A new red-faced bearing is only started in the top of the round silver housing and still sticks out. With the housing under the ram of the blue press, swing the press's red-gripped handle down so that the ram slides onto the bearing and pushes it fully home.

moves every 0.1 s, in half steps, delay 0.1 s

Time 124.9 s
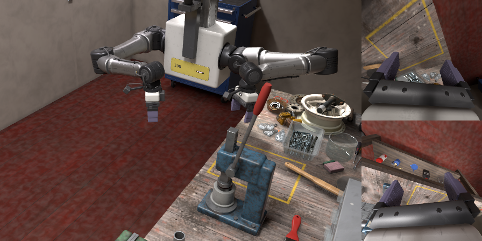C532 R486701579505600496493505600094e428672638 L576698582495600494462504592094e655645609

hold
B501500495
B504500483
B508500466
B511500450
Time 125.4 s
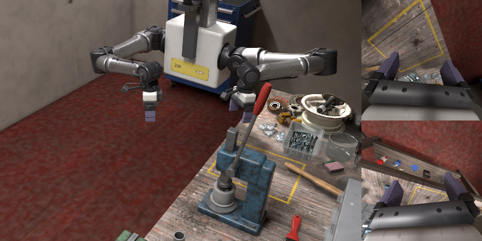C532 R482701580505600496496505600094e426671640 L572698581495600494464504593094e653645607

B514501438
B516502432
B516502431
B515503434
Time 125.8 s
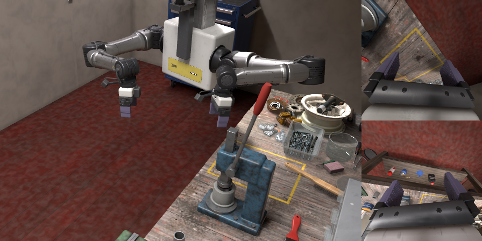C532 R458701586504600495514505599094e416671654 L547698570494600495482504598094e634645583

B512503442
B509503454
B506502470
hold
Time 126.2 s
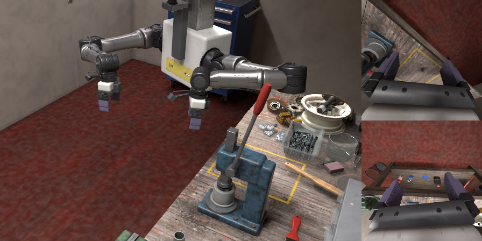C532 R440701594503600494530505595094e408672670 L525698565494600496498504600094e611645562

hold
hold
hold
hold
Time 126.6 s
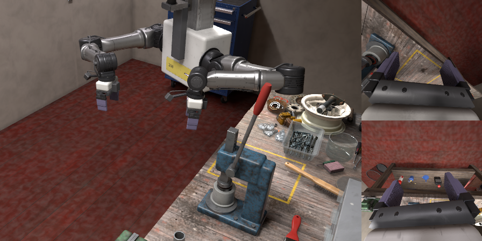C532 R439701595503600494530505595094e407672672 L524698565494600496499504600094e608645560

hold
hold
L517516490496502499500
L534532480495502497500
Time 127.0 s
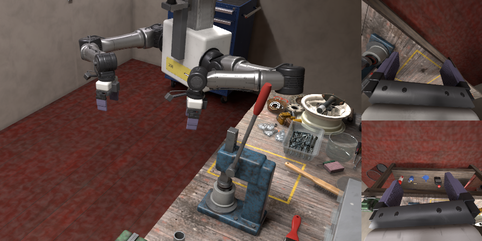C532 R439701595503600494530505595094e407671672 L524698564494600496499504600094e608645560

L536534480495502497500e534586502
L527528484494502499500e524530512
L522524485492502498500e520476519
L524524485495502497500
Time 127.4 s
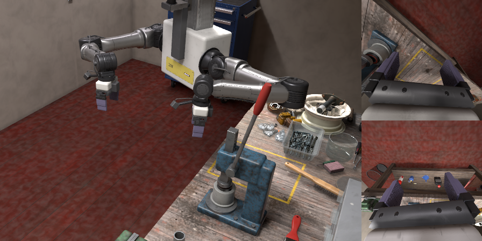C532 R439701595503600494530505595094e407671672 L530705561495600492501508600094e614658561

L524522485495502497500
L524522485494502499500
L537536476492504498500
L559556463489504495500
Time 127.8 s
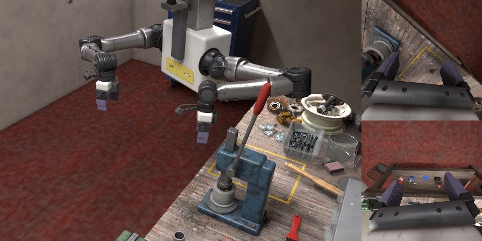C532 R439701595503600494530505595094e407672672 L536710557497599488502512599094e617649565

L573568456485504492500
L575572455485506494500
L574572453485506494500
L572570450485506494500
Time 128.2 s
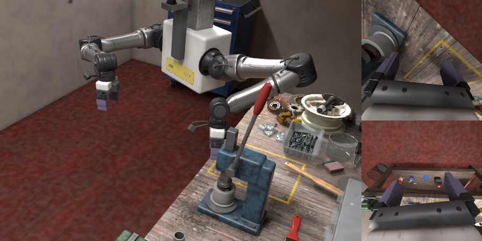C532 R439701595503600494530505595094e407672672 L550725548500598478507522597094e620640572

L566566453487506495500
L561560455487504495500
L549548463489504495500
L536536470491504496500
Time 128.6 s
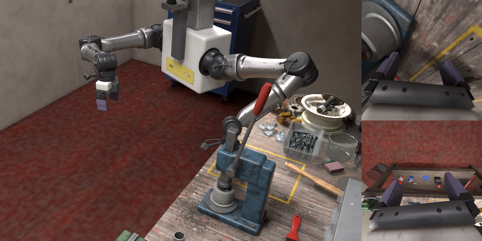C532 R439701595503600494530505595094e407672672 L564738538503595469512531594094e620639572

L521524481495502497500
L511512490
L503504495
hold
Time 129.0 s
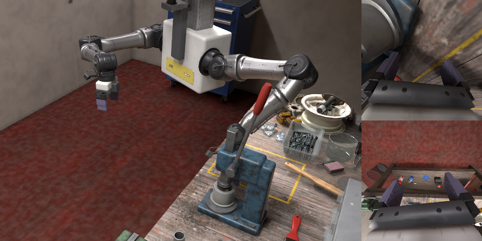C532 R439701595503600494530505595094e407672672 L568743534504594466514534593094e620642571

L500500500
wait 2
L498500493
L494498482
L491498477
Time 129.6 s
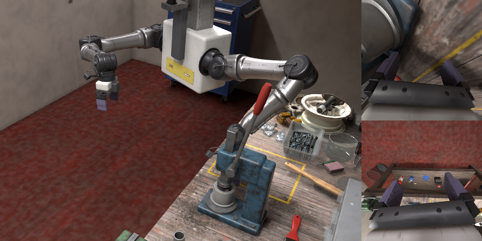C532 R439701595503600494530505595094e407672672 L568743534504594466514534593094e620642571

L489500479
L489502485
L491500487
L494500490
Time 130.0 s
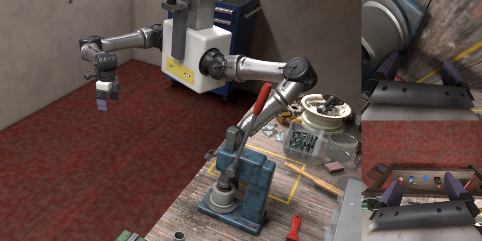C532 R439701595503600494530505595094e407672672 L566743530504594466513533593093e620644570

hold
hold
hold
L502488507500498502500
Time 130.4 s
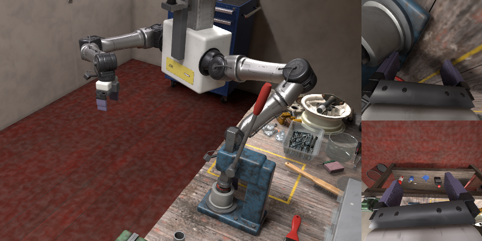C532 R439701595503600494530505595094e407672672 L566743529504594466514534593093e619645569

L504474516499494504500
L509454523499488504500
L510438527500482506500
L511416523500478510500
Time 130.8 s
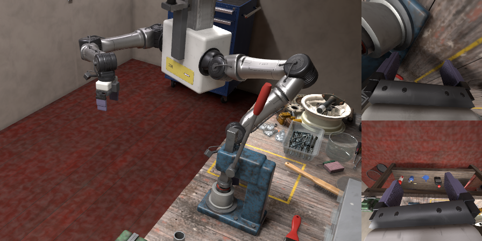C532 R439701595503600494530505595094e407672672 L567738532504594465509534594094e620639572

L512400519500476510500
L510392511500474510500
L507392504501474513500
L505392497501474513500
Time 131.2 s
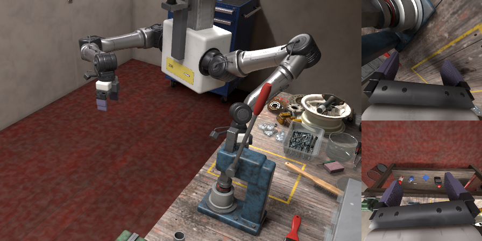C532 R439701595503600494530505595094e407672672 L569718536503594465490535593094e623624585

L504392491500474510500
L504392484500474510500e514482549
L502392482501474513500e524502537
L503392478501474513500e526518521
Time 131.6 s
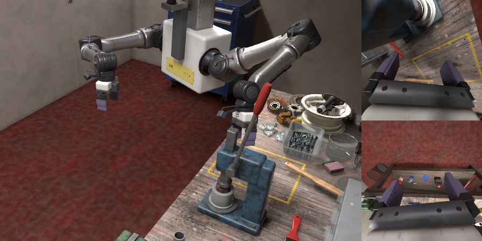C532 R439701595503600494530505595094e407672672 L570695534502594466469533589094e625616598

L502394474500474510500e518518509
L501398469500474510500e502504500
L501398463499472512500
L500398459499474512500
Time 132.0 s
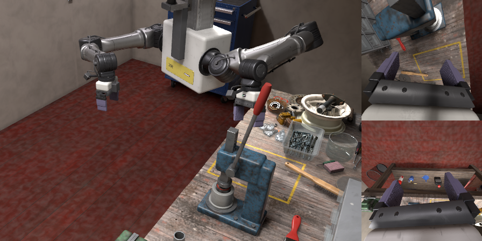C532 R439701595503600494530505595094e407672672 L570672529500594466450529582094e628618601

L501400457500474510500e484498473
L502402451500474510500e480500464
L502406445499474512500
L501410438499472512500
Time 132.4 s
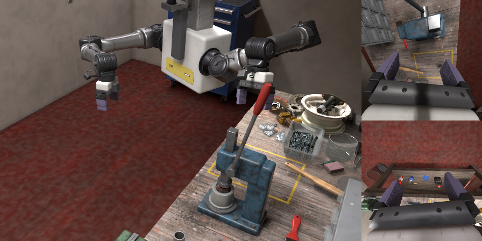C532 R439701595503600494530505595094e407672672 L571650520499594466433524570094e624616597

L501418432500474510500
L499430430498476510500
L501446430498478508500
L503464439499482506500
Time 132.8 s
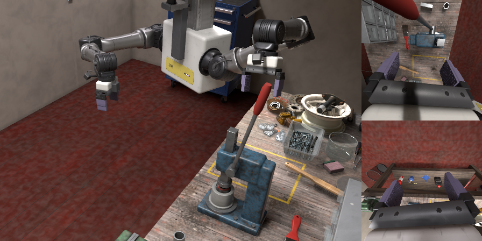C532 R439701595503600494530505595094e407672672 L571632507497594465419518556094e614611589

L502480451499488504500
L501492469499492504500
L500498484
hold
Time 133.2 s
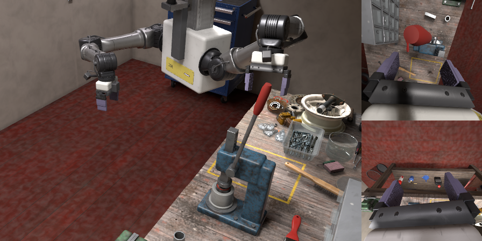C532 R439701595503600494530505595094e407672672 L571627496497594465413515548094e605609583

hold
hold
L487502484
L473502468
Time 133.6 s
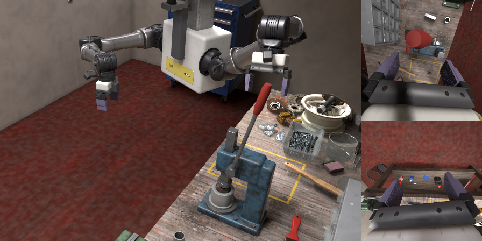C532 R439701595503600494530505595094e407672672 L571627495497594465413515547094e605609582

L468502457
L474502456
L482502467
L483500479
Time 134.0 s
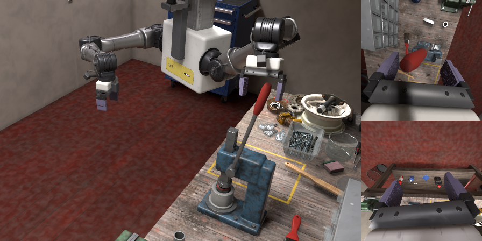C532 R439701595503600494530505595094e407672672 L565627488497594465413515547094e596609576

L467494502
L444492525
L424494541499498498500
L409500549499500496500e486482513
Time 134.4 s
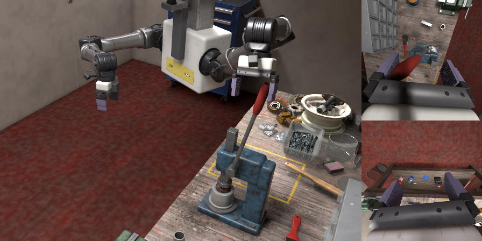C532 R439701595503600494530505595094e407671672 L558626487497594465413515547094e592607575

L402510554496500491500e489490503
L402520554493500486500e487500495
L407530551489500479500e481504487
L414536546486500474500e474508481
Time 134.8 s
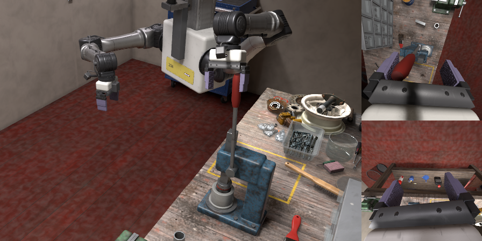C532 R439701595503600494530505595094e407671672 L539627497504592461414523546094e588604576

L424538539486502474500e469508478
L435540535488502474500e464506479
L443540531487500476500e461502482
L448540528487500476500e459504482
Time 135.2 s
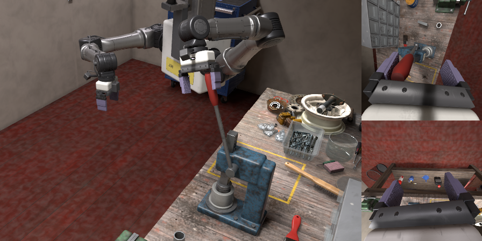C532 R439701595503600494530505595094e407671672 L524634506520585452420543543094e582605572

L439548536489504477500e452500488
L430560542491504477500e441500487
L430566542492504475500e438504484
R494500507 L511492499504500507500e516500504 B500500501
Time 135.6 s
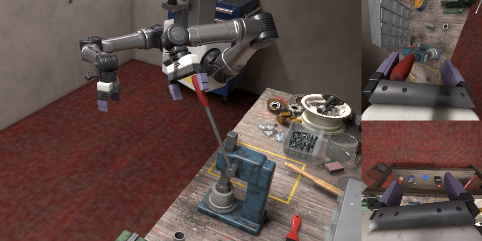C532 R440701594503600494530505595094e407672671 L517640509534576445428559536094e575606570

L530474487
hold
hold
hold
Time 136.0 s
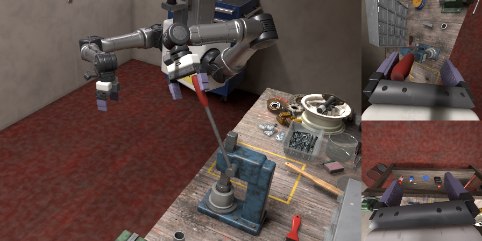C532 R440701594503600494530505595094e407672671 L518639509531578446425555537094e577606570

R500500502 L490512506495502486500
L483522508492504475500e468496494
L479526511488504472500e466504487
L479524509488502474500e465502491
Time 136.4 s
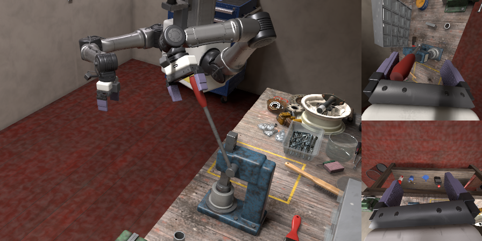C532 R440701594503600494530505595094e407672671 L517641510537574443431563536094e574605570

L482522508487500476500e462496497
L483522508489500479500e465502491
L474528514492502482500e468512486
L466536522496502484500e464512487
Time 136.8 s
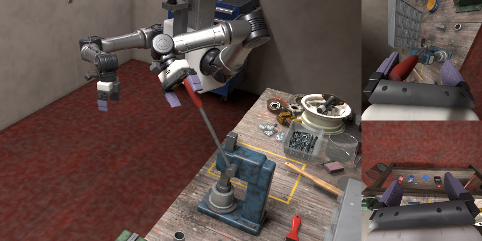C532 R441701593503600494530505595094e407671671 L516643510548561437442576529094e568605569

L494504507502500500500e500500500 B500500500
hold
hold
hold
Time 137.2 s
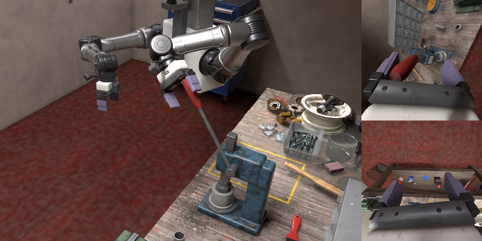C532 R439701595503600494530505595094e407672671 L514644511548562437441575529094e569607568

L500500500499500498500
hold
L495506505500502498500
L488510507501504496500
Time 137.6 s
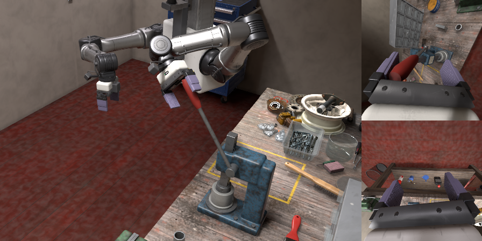C532 R440701594503600494530505595094e407671671 L515644511549560437442576528094e568606568

L486514507501502494500
L488512505499500496500
L488514507499502496500
hold
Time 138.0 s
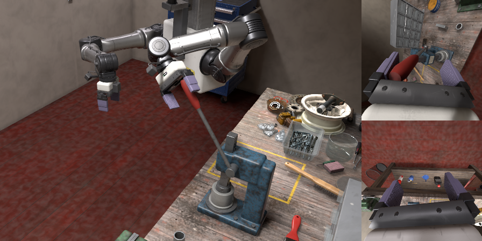C532 R440701594503600494530505595094e408671671 L514645511550559437444578528094e567606568

hold
hold
L490512508
L491512510 B501500499
L495512513 B503501499
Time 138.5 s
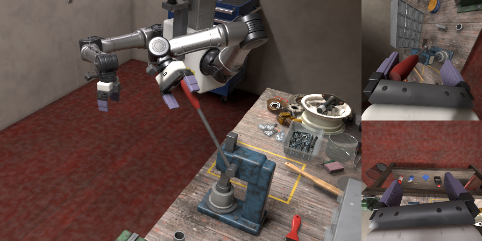C532 R440701594503600494530505595094e408671671 L514645511549559436444578528094e567606568

L496512517501500496500 B505502499
L497512520 B506503499
L501512521 B507503498
L504512524 B508503498
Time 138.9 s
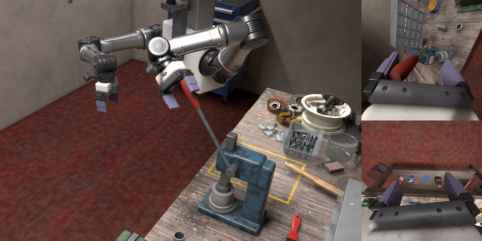C532 R439701592503600494530505595094e407671669 L514645511550559436444578528094e567606567

L506512526 B509504498
L507512529501500496500 B510504497
L509512529 B511504497
L511512532 B512505497
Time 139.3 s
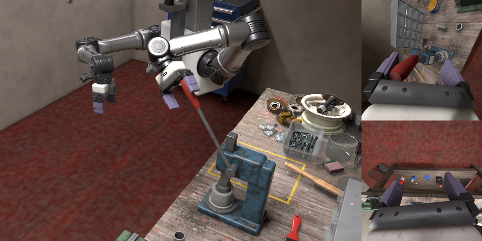C532 R436701589503600494531505595094e404671667 L514645511550559436444578528094e568605564

L512512534501500496500 B513506497
L514512536 B514506497
L515512537501498496500 B515506497
L517512539 B515506496
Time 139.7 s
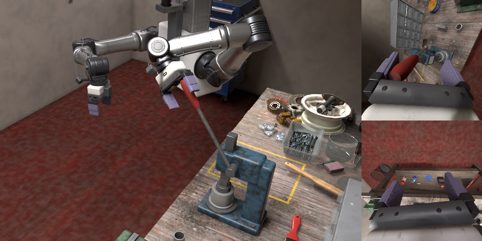C532 R432701584503600494532505595094e402671663 L514645511549559436444578529094e569605560

L517512539 B515506496
L517512539 B516507496
L516512541501498496500e520502503 B516507496
L519512540 B516507496
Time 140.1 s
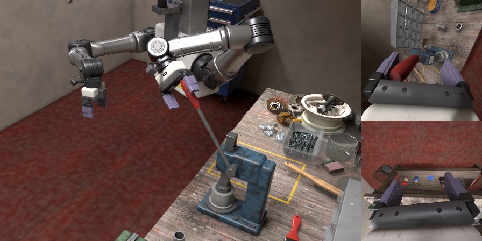C532 R428701579503600494533505594094e398671658 L514645511549559436444578529094e570605555

L517512539 B515507496
L517512539 B515507496
L517512539500498498500 B515506496
L517512539 B515506497
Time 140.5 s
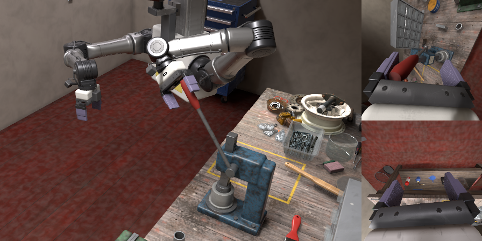C532 R424701574503600494534505594094e395671653 L514645511549559436444578529094e571605549

L515512539 B514507497
L515512537 B514507497
L516512535501498496500 B513506496
L515512533 B512505497
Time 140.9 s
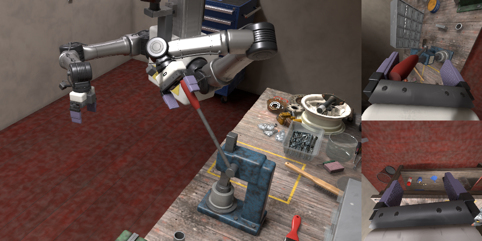C532 R420701569503600494535505594094e391671648 L514645511549559436444578529094e571606544

L511512532 B511505497
L509512529 B510505498
L508512527 B508504498
L506512524 B507503498
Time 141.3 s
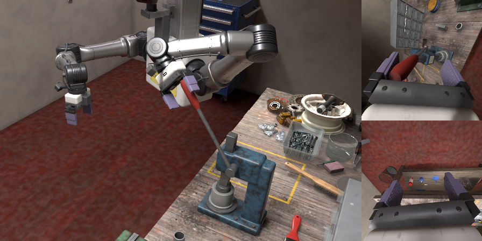C532 R416701565503600494536505593094e389671645 L514645512550559436444578529094e571606541

L505512522500498498500 B506503498
L503512519 B505503499
L500512516 B504502499
L499512514
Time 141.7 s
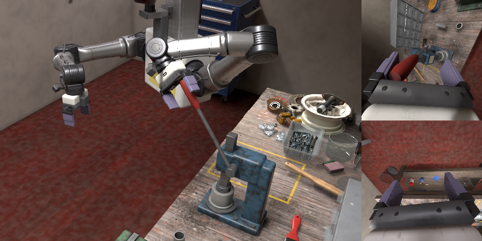C532 R415701563503600494536505593094e387671642 L514645512550559437444578529094e571606539

L497512512 B501500500
hold
hold
hold
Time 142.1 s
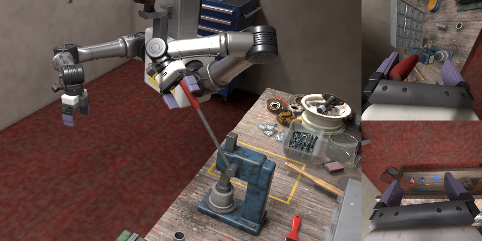C532 R414701563503600494536505593094e387671642 L514645512550559437444578529094e571606538

L492508506500500500500e490490506
L485512509500502500500e483482510
L481518512499502496500e474474514
L478522513498502493500e466470514
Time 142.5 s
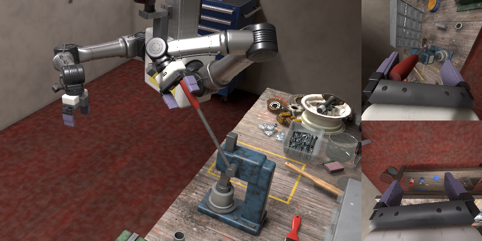C532 R415701563503600494536505593094e387671642 L513645512550560437444578529094e571605540

L475526516498502491500e461474509
L473530518497502489500
L471532517497502489500
L499498504503500503500
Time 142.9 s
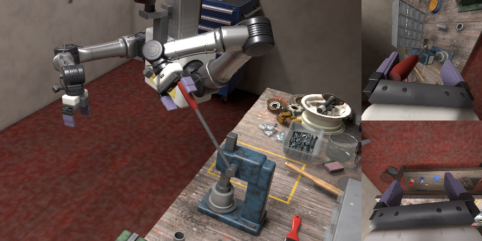C532 R415701563503600494536505593094e387671642 L512647512552556435447580527094e567601542

hold
L502496500500500500500
hold
hold
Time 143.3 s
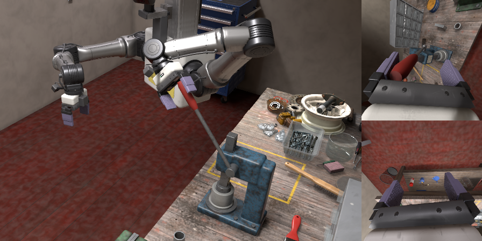C532 R414701564503600494536505593094e387671642 L512646513550559436445578528094e568602542

L496506499499502496500
L494510500498502493500
L494512500498502493500
L493512502500500494500
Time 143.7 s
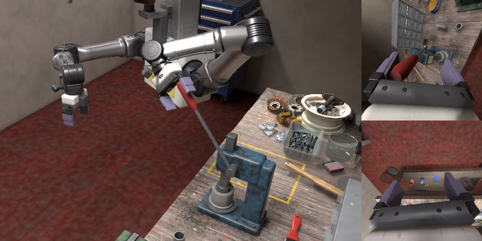C532 R414701563503600494536505593094e387671642 L511647513551556435447580527094e567601542

L491512504
L489514503501502496500
L488516505499502496500
L486518507
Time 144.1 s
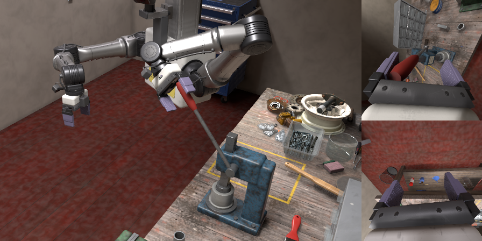C532 R415701563503600494536505593094e387671642 L511647513553554434448582526094e565600542

L485520509501500494500
L485522509
L485522509502502492500
hold
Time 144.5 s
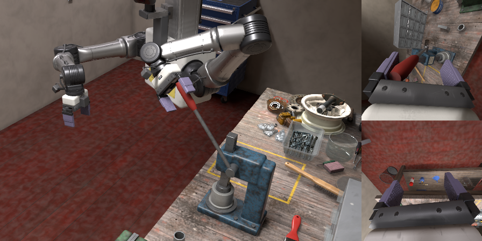C532 R415701563503600494536505593094e387671642 L511648513553554434448582525094e564600542

L485520509
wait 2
L483522508
L483524510500502492500
L495502505500500500500
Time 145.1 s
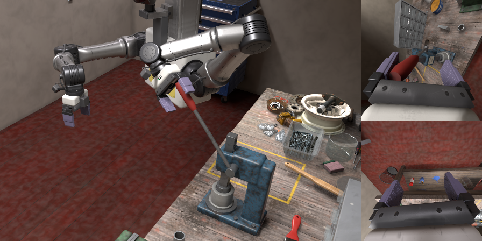C532 R415701563503600494536505593094e387671642 L511648513553553434449582525094e564600542

hold
hold
hold
hold
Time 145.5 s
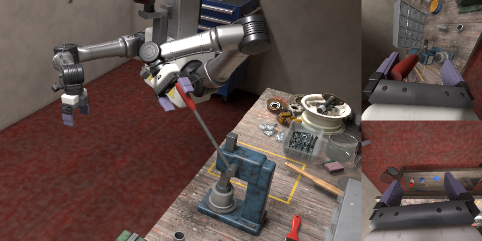C532 R414701563503600494536505593094e387671642 L510648513553554434448581525094e564600542

L495508503
L479534511497502487500
L462560521494502476500
R494500507 L497502503501500502500
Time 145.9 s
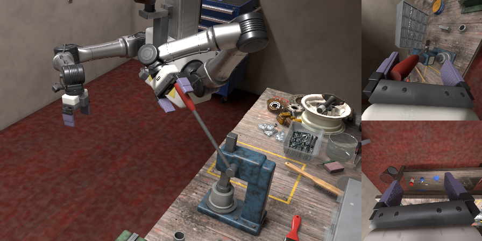C532 R415701562503600494536505593094e387671642 L509649514555549433452585522094e561599542

L511484497
hold
hold
R496498499
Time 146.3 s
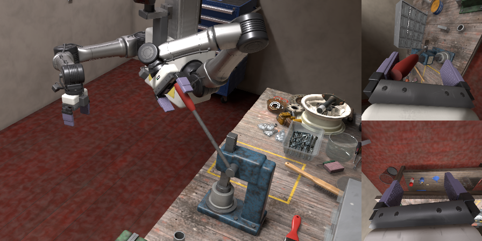C532 R414701563503600494536505593094e387671642 L509648514554552434449583524094e562599543

L498504501500500498500
L495512503502500499500
L488524505506502501500
L484530506504502501500
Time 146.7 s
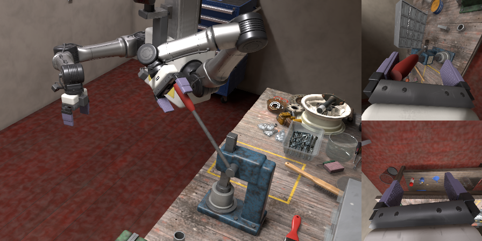C532 R414701563503600494536505593094e387671642 L509649514554553434449583524094e561598542

L484526506499500496500
L477536511493500486500
L462558519489502477500
L457566524493502478500
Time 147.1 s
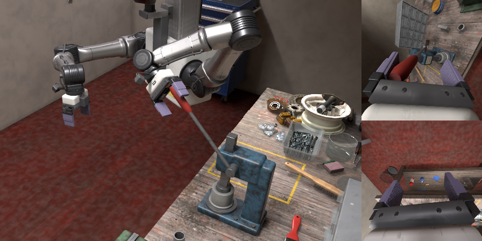C532 R415701562503600494536505593094e387671642 L506653515557547432454586521094e555597541

L506486500506500510500 B500500500
L494504507500500500500 B500500500
hold
hold
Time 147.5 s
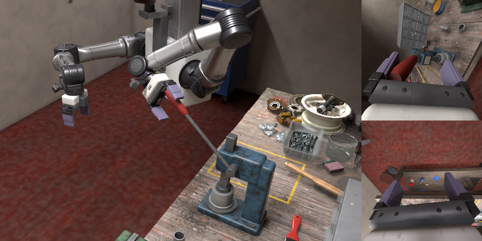C532 R414701563503600494536505593094e387671642 L504656516558544431456588519094e547596541

L497506505499500496500
L497504505
L497502503
L499502504
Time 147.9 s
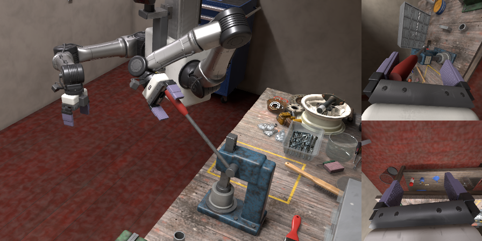C532 R414701563503600494536505593094e387671642 L504656516559543432457588519094e547596541

L500500502
hold
L507492498502500500500
L521472491510502509500
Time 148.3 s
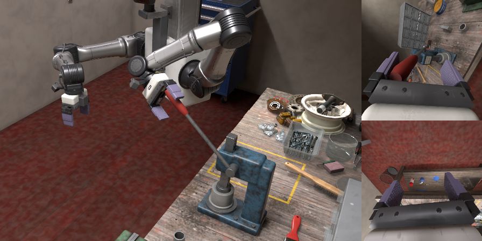C532 R414701563503600494536505593094e387671642 L504656516559543432457588519094e547596542

R500500500 L537452483516502518500
L550440475518502527500e622532514
L557436471518500533500e623532529
L564436467518500535500e615536535
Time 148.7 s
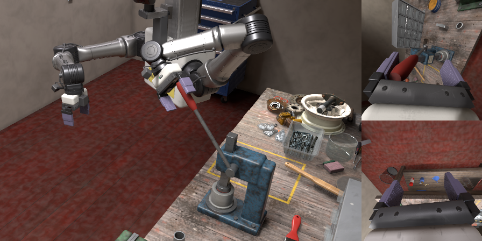C532 R414701563503600494536505593094e387671642 L513646512550559437445578530094e566600543

L568440466518500535500e603536540
L571448462518500533500e589532547
L576454461518500533500e578540536
L578460460518500535500e570548526
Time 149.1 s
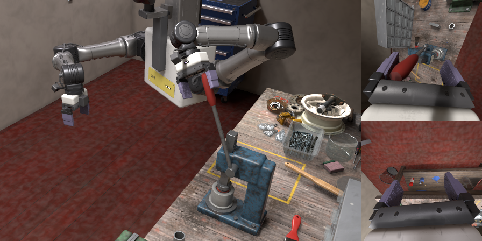C532 R414701563503600494536505593094e387671642 L527634504532578447427557539094e588607551

L583466457516500535500e560542525
L588472454516500533500e551546517
L587480456517498531500e541534518
L579488458514498526500e529524518
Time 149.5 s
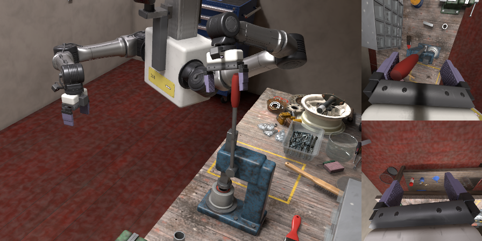C532 R414701563503600494536505593094e387671642 L545627495510590458416531545094e601617556

L576496461508498518500e522524510
L578504460503500511500
L573506473503500505500
L552504507
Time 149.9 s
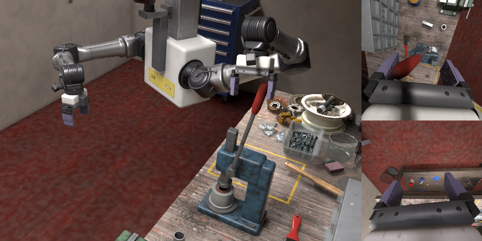C532 R414701563503600494536505593094e387671642 L561627486498593464413516547094e607623558

L538500547
L533500581
L524500601
L497500609
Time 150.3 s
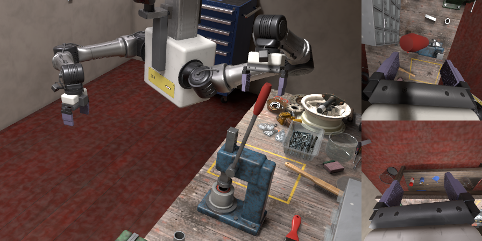C532 R414701563503600494536505593094e387671642 L569627498499593464413517546094e613627565

L473500600
L460502579e508502525
L464502553e503502505
L479500526e500500498
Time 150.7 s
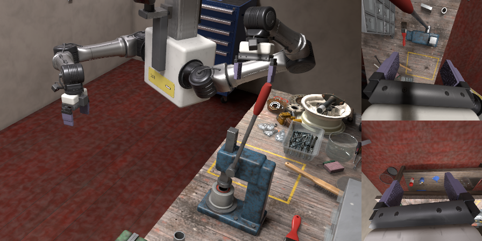C532 R414701563503600494536505593094e387671642 L564627517499593463413517546094e617629576

hold
L498500500
hold
hold
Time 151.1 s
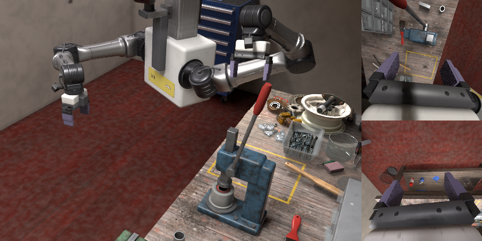C532 R414701563503600494536505593094e387671642 L562627519499593464413517546094e617629576

hold
hold
hold
hold
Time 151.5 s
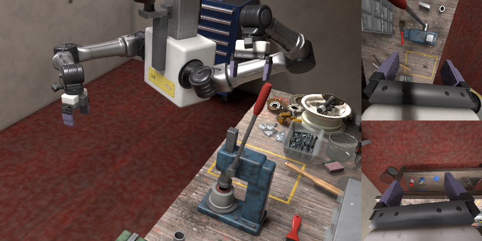C532 R414701563503600494536505593094e387671642 L562627519499593464413517546094e617629576

hold
hold
hold
hold
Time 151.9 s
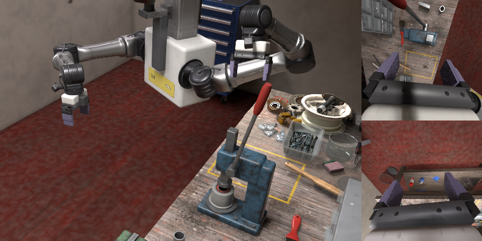C532 R414701563503600494536505593094e387671642 L562627519499593464413517546094e617629576

done
